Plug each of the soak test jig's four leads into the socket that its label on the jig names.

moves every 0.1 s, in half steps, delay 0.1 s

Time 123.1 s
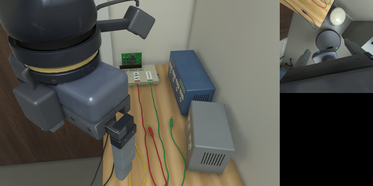C541 R489563291501600500582499443110e426499233

hold
B501503499
B505509495
B510519489
B515528484
B518537479
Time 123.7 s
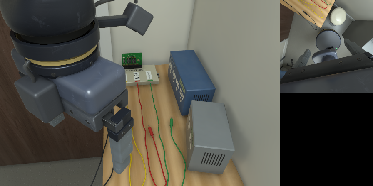C541 R487563294500600500581500441110e424499237

R499500502 B522544475
B526550471
B529554469
B531557467
B532560466
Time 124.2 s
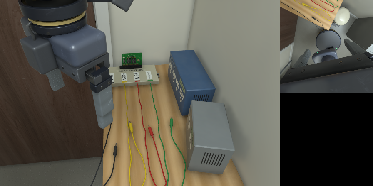C541 R481563313500600500574499433110e414499261

B532560465
B531559465
B529555468
B528553470
B525547473
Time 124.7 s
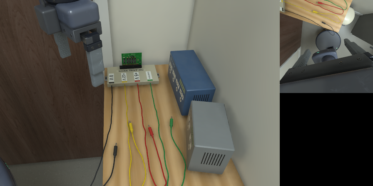C541 R477563337500600500565499424110e403499293

B521540477
B517533481
B512524487
B507514492
B503505496
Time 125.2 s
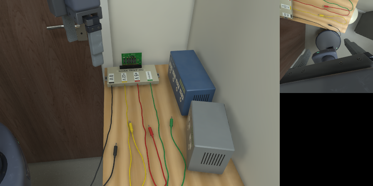C541 R476563351500600499559499420110e399499315

hold
hold
hold
hold
R519524507501492498492
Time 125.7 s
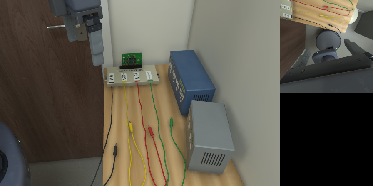C541 R476563351500600500559499419110e398499316

R537548514500484496480
R552568520500480496500
R558576522500478494479
R562580522500476494500
R562580524500474494484
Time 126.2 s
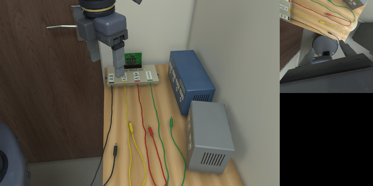C541 R488579355504600500571497430078e408500321

R562580524500474494500
R560578523499474491484
R560578523499476491500
R562580524501476492484
R562580524500474494500
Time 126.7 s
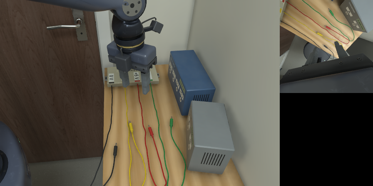C541 R506603363510599501587491451044e431506331

R562580524500474494486
R561580525501476492500
R559578525501476492492
R562578524500474494500
R562574524500474494500
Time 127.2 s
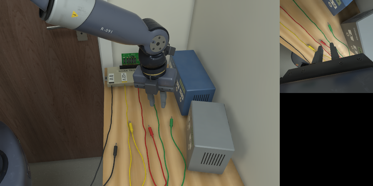C541 R521623369515599503595487471024e446515338

R555566523501476492500
R542552518500482494500
R524528509501490496500
R508508501501496498500
hold
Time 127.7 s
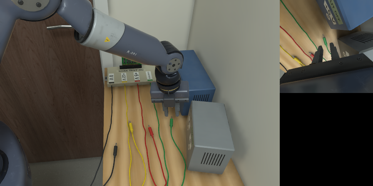C541 R532637373518598506598483487024e459527343

R498498499
hold
hold
hold
R499496497
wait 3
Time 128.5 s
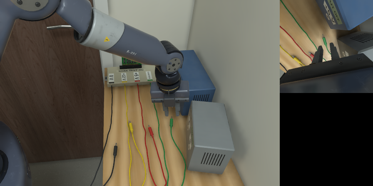C541 R532636373518598506598483487024e459527343

R498522499500500500495
R500544500500502500493
R502550501
R502540501
R500528500
R498520499
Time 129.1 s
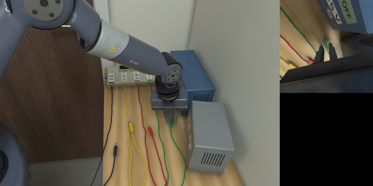C541 R532646373518598506598483486017e463532345

R499510497
R499502497
hold
R498498499500500500483
hold
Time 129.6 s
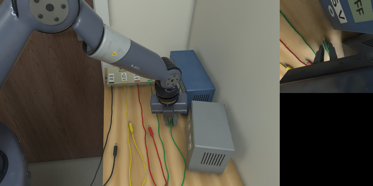C541 R532649373518598506598483486017e465533345

hold
hold
hold
hold
R499480497501506498500
R497462497502510501500
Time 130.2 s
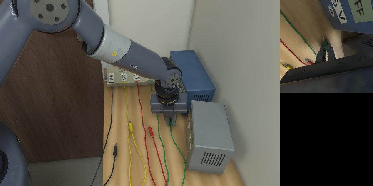C541 R532648373518598506597483484009e464532345

R496454494504520501500
R497458490503532503500
R495464490503538503500
R495472490503538503500
R495478490503536503500
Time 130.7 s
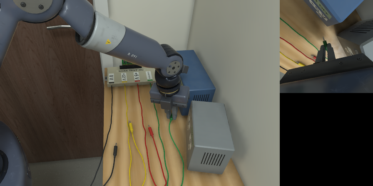C541 R532638372518598504591485461009e460528343

R497484490503536503500
R497488490503538503500
R497490490504538501500
R495492490504538501500
R495494492503536503500
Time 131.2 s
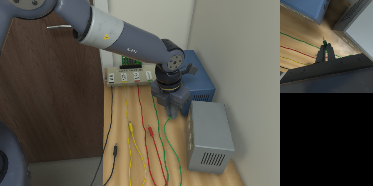C541 R531634369516599501570489429009e459526342

R497494492505538504500
R497496492505538504500
R495496492503536503500
R495496492503536503500
R497496492504536501500
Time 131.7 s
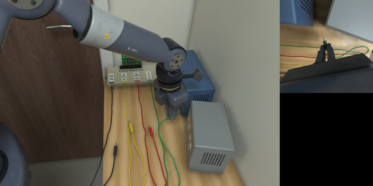C541 R530634367513599499544494411009e459526342

R497496492504538501500
R495498492503538503500
R495498492503536503500
R497498492503536503500
R497498492504536501500
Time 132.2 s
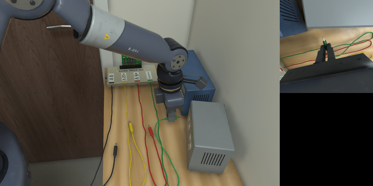C541 R529633365510599498511497401009e459526341

R497500492504532501500
R496498494503526503500
R497498497501516503500
hold
hold
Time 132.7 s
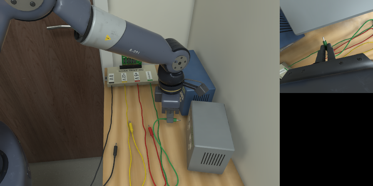C541 R529633364508600498488499401009e459526340

R499500476
R497500452
R495500434
R497502428501500498500
R500508438
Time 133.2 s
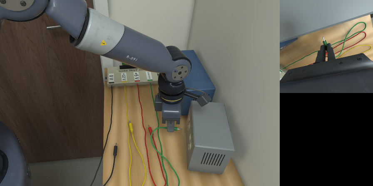C541 R529634354508600499488500401009e459524336

R502514449
R508514462
R512510475
R516504487
R514500492
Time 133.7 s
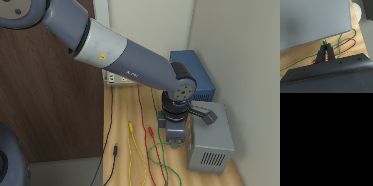C541 R531637343509600499488500401009e461525330

R511498498
R509498499
R507498498
R507498498
R504498500
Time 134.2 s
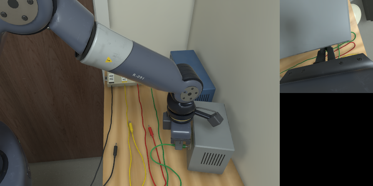C541 R533637342508600499488500401009e463526330

hold
hold
R510498497
R514498497
R516498498
R517498496
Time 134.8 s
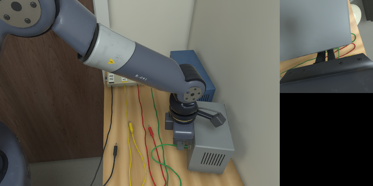C541 R535637342508600499488500401009e464527330

R520498497
R520498497
R519498496
R516498498
R510498497
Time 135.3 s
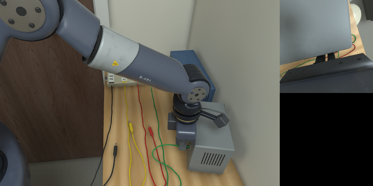C541 R536637342506600499488500401009e465529330

R503498499
R498498499
R496498500
hold
hold
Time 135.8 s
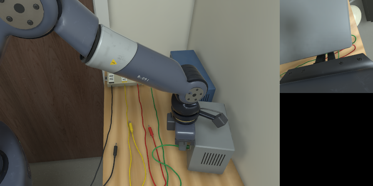C541 R536637342509600499488500401009e464528330

hold
R496496499500500500514
hold
hold
hold
R498500499
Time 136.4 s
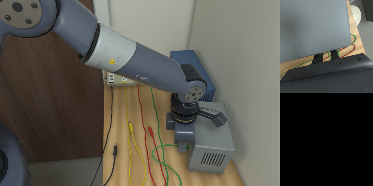C541 R536637342509600499488500401023e464527330

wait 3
R493482502500498500500
R486468503500494500500
R483468506500480500500
R481478510500468500500
R482486513500464500500
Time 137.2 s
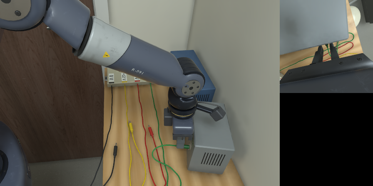C541 R533632343509600500498500400023e460523330

R482492513500462500500
R482494513500462500500
R482494513500462500500
R482494513500462500500
R482496513502462501500
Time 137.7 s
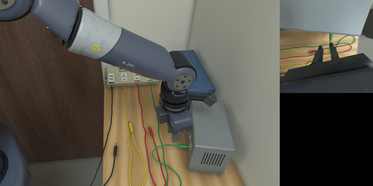C541 R529630347508600502533499406023e457521330

R482496513502462501500
R484496513500462500500
R484498513500462500500
R482500513500462500500
R483502511500462500500
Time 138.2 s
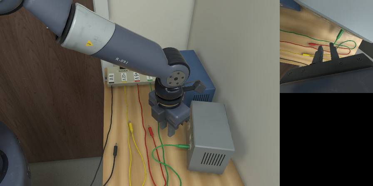C541 R525629350507600505561500421023e455520331

R485502511500462500500
R485504511500464500500
R484504513500462500500
R485506511500462500500
R485506511500462500500
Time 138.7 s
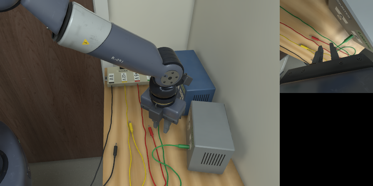C541 R520631354504600507587500451023e454519332

R487508512500464500500
R487510512500462500500
R487512512502462501500
R488512510502462501500
R486512510500462500500
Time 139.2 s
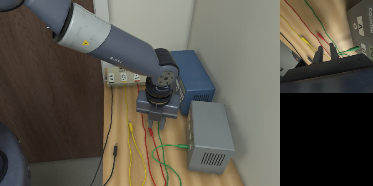C541 R517633357501600508598500481023e454520334

R485512511500464500500
R487512512501464498500
R488512510501462498500
R488510508500466500500
R491506507500472500500
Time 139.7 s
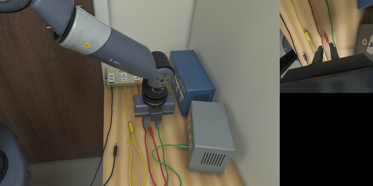C541 R514637360499600509599500516023e455521336

R494502504500486500500
R497500501500496500500
hold
hold
R504530506496506499494
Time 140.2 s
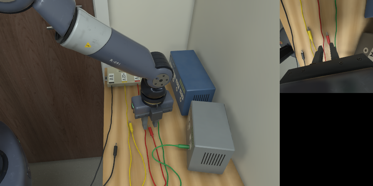C541 R513638362498600508596500529023e456521337

R510556512493510497500
R509554510494508500500
R503536503
R500518500
hold
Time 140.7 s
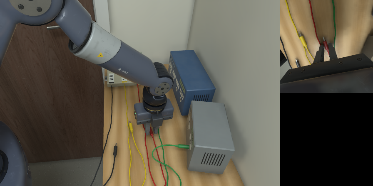C541 R515649363498600504597501524017e462528341

hold
R498500499501500498483
hold
hold
hold
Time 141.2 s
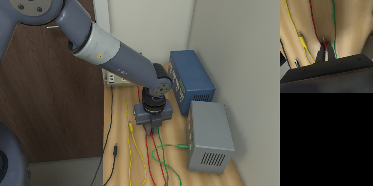C541 R514649363499600504597500524010e461528341

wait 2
R502480501500504500500
R503462503500510500500
R505454508500522500500
R510458512500532500500
R511466515500536500500
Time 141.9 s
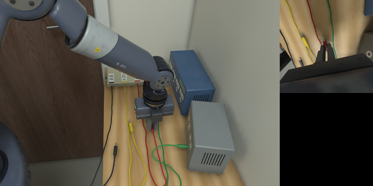C541 R516642365499600504599500512009e458525340

R510472514500536500500
R510476514500538500500
R510480514500538500500
R511484515500538500500
R510488512500536500500
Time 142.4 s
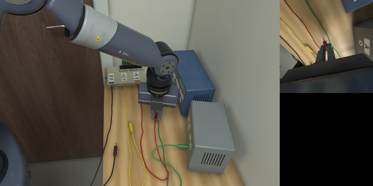C541 R518636369501600504598500480009e457524341

R511490511500536500500
R508492512500538500500
R508494512500538500500
R508496512500536500500
R508496512500536500500
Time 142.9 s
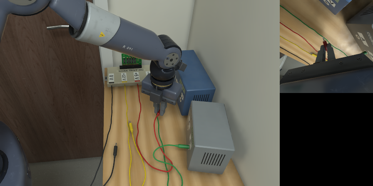C541 R521634372502600504585500447009e457525343

R508496512500538500500
R508498512500538500500
R509498510500538500500
R509498510500538500500
R508498512500538500500
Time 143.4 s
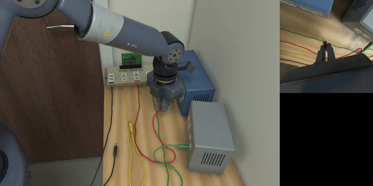C541 R524633376503600502559500419009e459527345

R508500512501536498500
R508500512501536498500
R508498512500538500500
R509498510500538500500
R507498509500532500500
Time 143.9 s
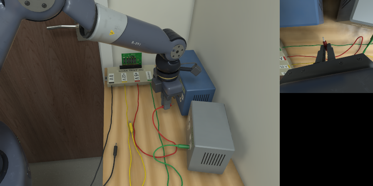C541 R527633380504600501527500404009e460530347

R506498507500526500500
R503498503500516500500
hold
hold
R500504511
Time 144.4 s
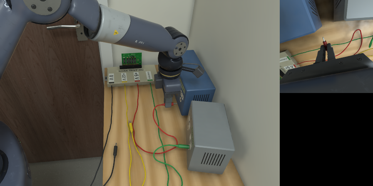C541 R528633381504600500511500401009e461531348

R502510522
R505514532
R507514533
R510512530
R513508522
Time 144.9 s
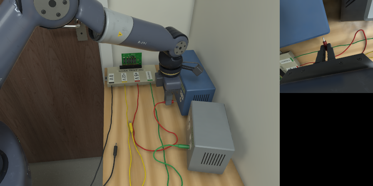C541 R530636387504600500511499401009e463535352

R515502512
R514500503
R511498500
R509500499
R508498501
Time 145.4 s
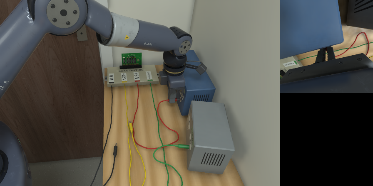C541 R534637391504600500511500401009e465540354

R506498500
hold
hold
R511498500
R517500500
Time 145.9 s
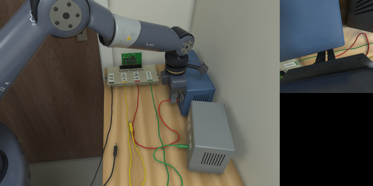C541 R534638391504600500511499401009e466540354

R517500500
R517500500501500496500
R521500502
R525500501
hold
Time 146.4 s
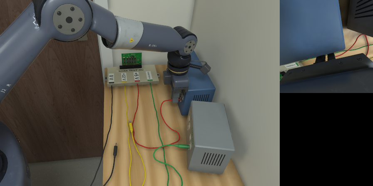C541 R537637391503600500511499401009e468543354

hold
R511500500
R503500499
R499500497
R497498497
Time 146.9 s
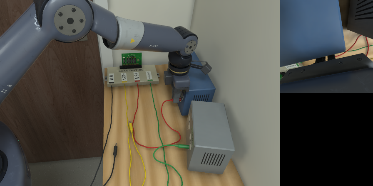C541 R537638391504600500511500401009e467542354

R497498497
hold
hold
R497498497500500500514
hold
hold
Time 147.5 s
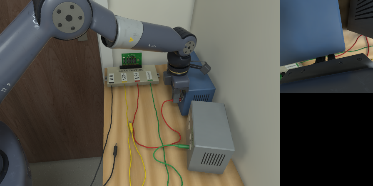C541 R537638391505600501512500401011e467541354

hold
hold
hold
R493482497
R486468497500496500500
R476468491500484500500
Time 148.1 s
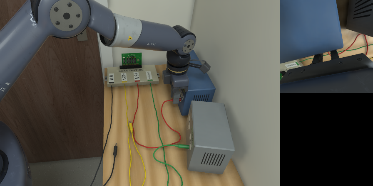C541 R536635391505600501512500401023e466540354

R468478483500470500500
R464486478502464501500
R464490478502462501500
R467494479501462498500
R467494479501462498500
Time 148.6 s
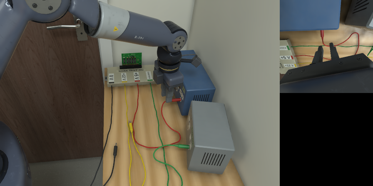C541 R526631386505600503544500410023e459529349

R465494478500464500500
R465494478502464501500
R467496479502464501500
R467498479500462500500
R467500479501462498500
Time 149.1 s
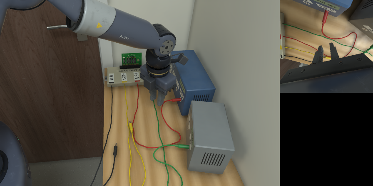C541 R518630381504600505569501428023e454524346

R467502479501464498500
R467504479500464500500
R467506479502462501500
R469508480502462501500
R469508480500464500500
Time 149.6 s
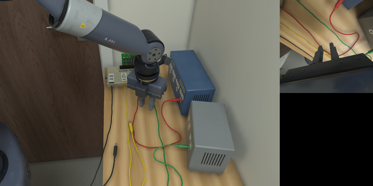C541 R510631376502600507590501456023e450519343

R469510480501464498500
R470512478501462498500
R472512479500462500500
R471512480502464501500
R471514480503464499500
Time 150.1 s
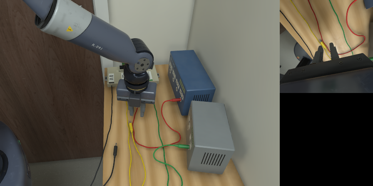C541 R502635370500600508600501490023e447516340

R471514480501464498500
R475512482500468500500
R479508483500472500500
R488504491500484500500
R495500496
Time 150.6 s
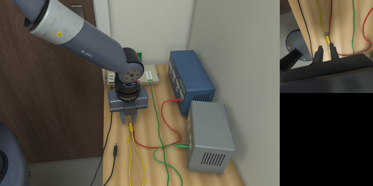C541 R495638366498600508598500519023e446515338

R498500499
hold
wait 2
R508528507496504499494
R517556513492506499500
R513556511494506500500
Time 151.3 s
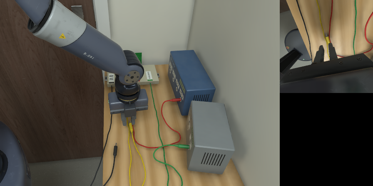C541 R497644367499600505598500518017e450519341

R505538504
R500518500
hold
hold
R499502497500500500483
hold
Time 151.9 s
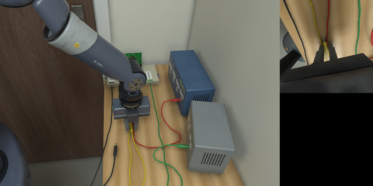C541 R498649368499600504599500516017e453522343

hold
hold
hold
hold
R501484503501502498500
R504466506501506498500
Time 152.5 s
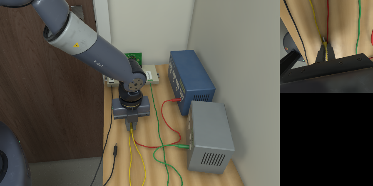C541 R498649368499600504599501516009e453522343

R510458519500518500500
R520460531500530500500
R524466539500536500500
R524472539500536500500
R522478536503536499500
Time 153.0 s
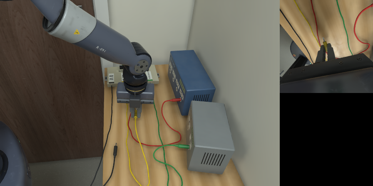C541 R503639376501600504599500489009e450520345

R523482535503536499500
R521484534500536500500
R521488534500536500500
R520490531501536498500
R520492531503536499500
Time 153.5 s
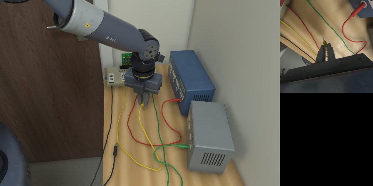C541 R509635385503600504591499460009e451522348

R519494529503536499500
R519498529501536498500
R519498529501536498500
R518498531502536501500
R519498529502534501500
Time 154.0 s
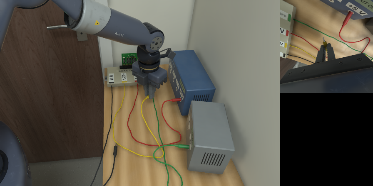C541 R514634394505600504573499431009e453526352

R521498529501536498500
R519498529501536498500
R519498529503536499500
R517498528502536501500
R519498529500536500500
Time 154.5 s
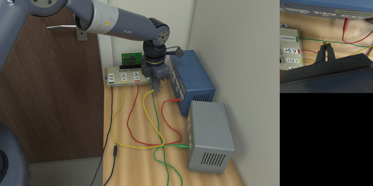C541 R520634402507600503546500411009e456531357

R519500529501536498500
R517498528501536498500
R514498525501532498500
R514498520501524498500
R509498510502514501500
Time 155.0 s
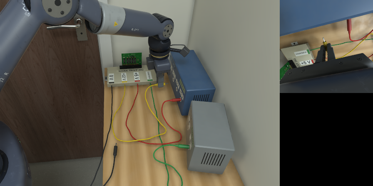C541 R524635409508600501516500401009e459538362

hold
R499498497
hold
R500498500
R501502509
R502508522
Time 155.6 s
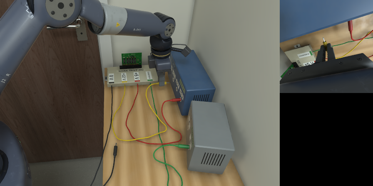C541 R525634410508600501512500401009e459540363

R505510532
R507512533
R511508528
R516504519
R515502510
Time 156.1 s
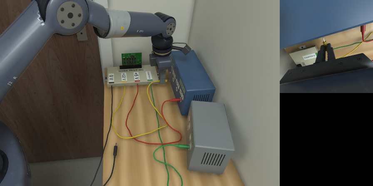C541 R527637418508600501512500401009e461547368

R514500503
R511498500
R509498499
R507498498501502498500
R509496499
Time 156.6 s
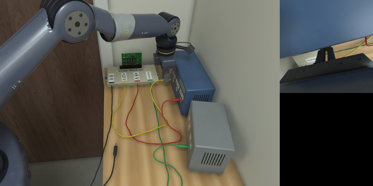C541 R531638420507600501511500401009e463552369

hold
hold
hold
R509496499
R515498499
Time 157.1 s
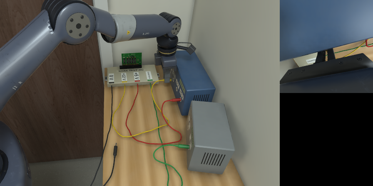C541 R531638420508600501511500401009e464552369

R517498500
R517498500
R519498501
R521498502
hold
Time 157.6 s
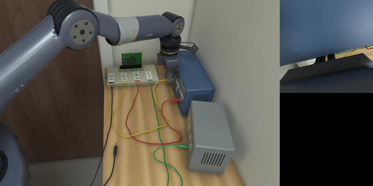C541 R534638420506600500511500401009e466557369

hold
R511498500
R503498499
R499498497
R497498497
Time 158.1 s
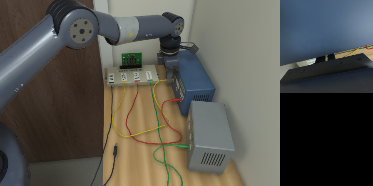C541 R534638420507600501511500401009e465556369

R497498497
hold
hold
R497498497500500500514
hold
hold
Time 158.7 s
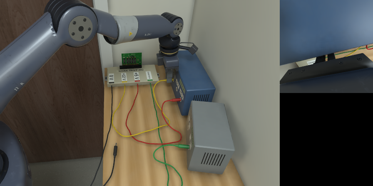C541 R534638420508600502511501401010e465554369

R498498499
hold
hold
hold
R495482496
R488468491500496500500
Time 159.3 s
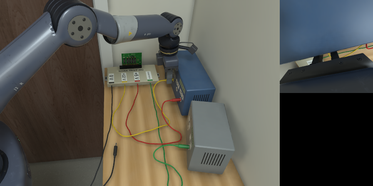C541 R533638420508600501511500401023e464553369

R475466471500484500500
R462476449500474500500
R456484436500468500500
R457490434500464500500
R458494435500464500500
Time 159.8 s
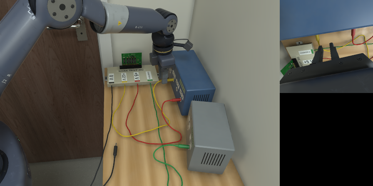C541 R526632411508600503528500404023e459538362

R457494432500464500500
R457494434500464500500
R457494432500462500500
R457496432500462500500
R458498435500464500500
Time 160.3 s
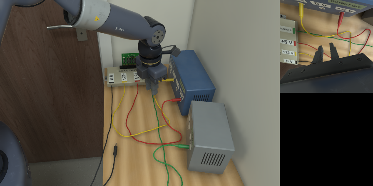C541 R513630391507600506562500421023e450522349

R458502435500464500500
R459504433500464500500
R459506433498464499500
R461508434498464499500
R463512434499464502500
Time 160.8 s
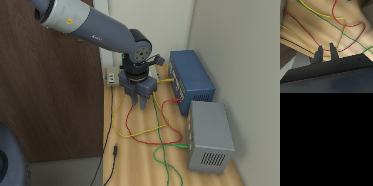C541 R503631376505600508583500444023e445515342

R461514434499464502500
R461514434500464500500
R462514436500464500500
R463514434500462500500
R465514435500464500500
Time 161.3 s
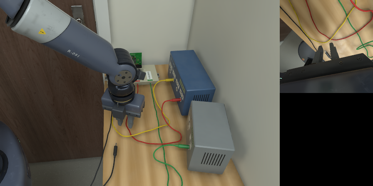C541 R492635356502600509598500478023e441511332

R468512443500468500500
R473512453498474499500
R483506472498484499500
hold
R500500500500500500500
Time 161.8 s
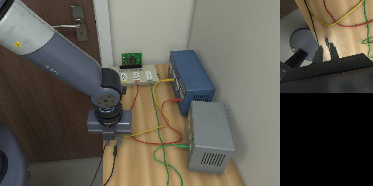C541 R485638345500600509600500501023e439509328

hold
R500504500500500500494
R503530499500502500500
R505556498
R503554497
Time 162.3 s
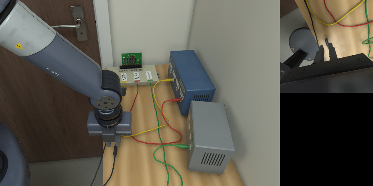C541 R486641345500600509600500500017e442511328

R501536498
R500518500
hold
hold
R498500499500500500483
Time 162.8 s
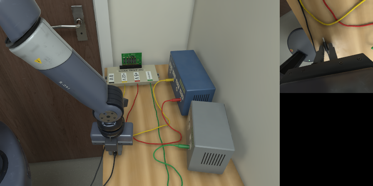C541 R486650345500600509600500499017e449515330

hold
hold
hold
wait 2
R501482503500502500500
R505464508500506500500
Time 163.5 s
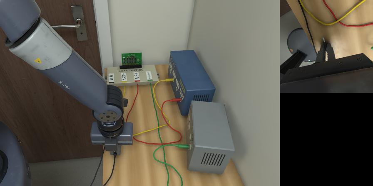C541 R486650345500600509600500499009e449515330

R519458524500518500500
R532460540500528500500
R539466549500534500500
R540470552500536500500
R541476550502536501500
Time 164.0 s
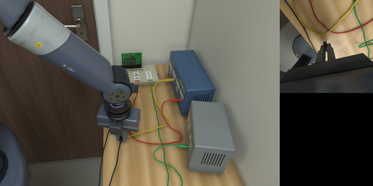C541 R493639354502600508597500477009e444513333

R538480547502534501500
R534484545500534500500
R534488545501536498500
R535492543501536498500
R532496540500536500500
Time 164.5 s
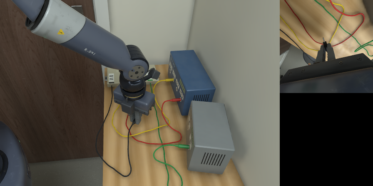C541 R503635366504600508586500449009e446515338

R532496540500536500500
R530498539500536500500
R532498540500536500500
R530498539503534499500
R530500539503536499500
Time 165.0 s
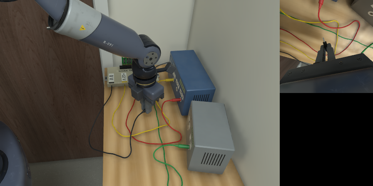C541 R512635377506600505565500424009e451520344

R531500537500536500500
R532498540500536500500
R530498539500534500500
R530498539500536500500
R531498537500534500500
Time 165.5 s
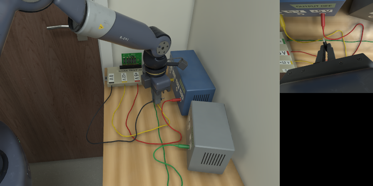C541 R520635388508600503536500407009e456527351

R526498533501530498500
R522498528501526498500
R511498515500516500500
hold
hold
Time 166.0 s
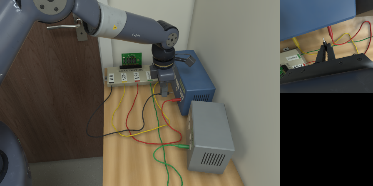C541 R527635396509600501511500401009e459534356

hold
hold
R503502510
R505508521
R505512532
R509510533
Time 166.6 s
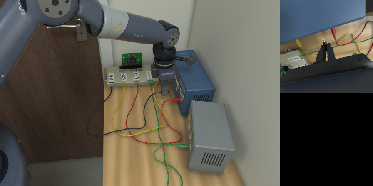C541 R528636399508600501511500401009e460536357

R513508528
R516504519
R514502509
R512500502
R511498500
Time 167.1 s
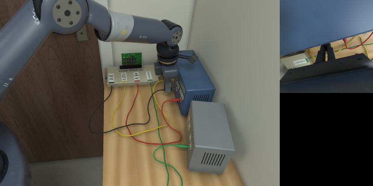C541 R531638405508600501511500401009e463542361

R509498499
R509498499
R509498499
hold
hold
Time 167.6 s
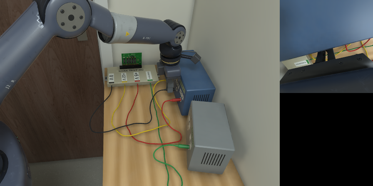C541 R533638405508600501511500401009e464545361

hold
R511498500
R516500502
R516500502
R519500501
R523500502
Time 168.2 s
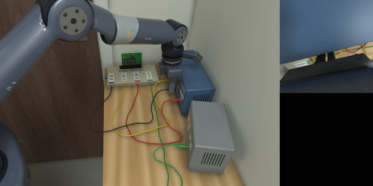C541 R534638405507600500511499401009e465546362

R525500503
R519500501
hold
R513500501
R504500500
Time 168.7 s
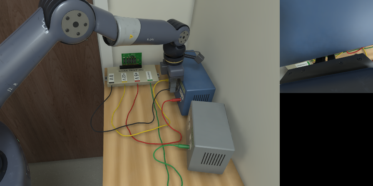C541 R535638406507600500511499401009e466548362

R500500500
R498500499
hold
R499498497
hold
hold
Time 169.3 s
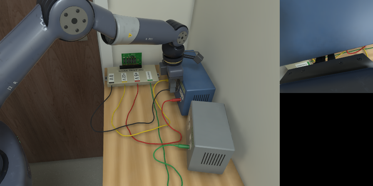C541 R535638406509600501511500401009e465546362

hold
hold
R497498497
hold
hold
R497498497500500500514
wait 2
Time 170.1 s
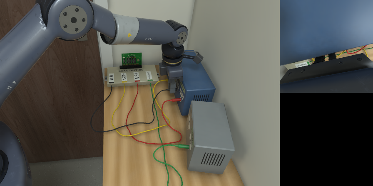C541 R535638405509600501511500401018e465546361

hold
R496490499
R492474499
R475454497500500500519
R453442493501500498500
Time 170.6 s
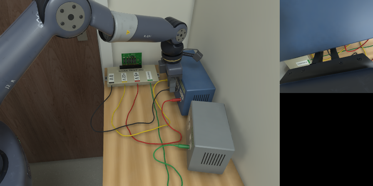C541 R533633405509600501511500401026e463541360

R435438490501500498540
R423438490501500498532
R417438488499500497540
R419440488499500497539
R423442490501500498540
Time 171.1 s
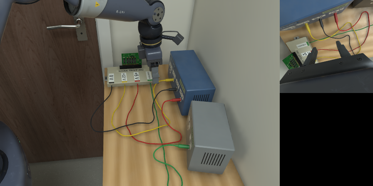C541 R515618403512599501511500401067e450525356

R433450491501500498539
R454466491
R478484496
hold
hold
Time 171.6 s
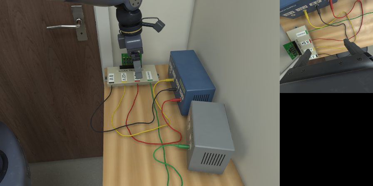C541 R503609402513599502511500401110e437515350

hold
hold
hold
R501500498
hold
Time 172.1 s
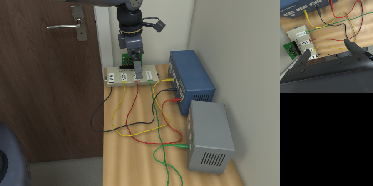C541 R503609402513599501511500401110e438515350

R501498498
R501498498
hold
hold
hold
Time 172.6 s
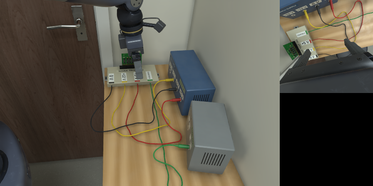C541 R503609402513599501511500401110e438515351

done
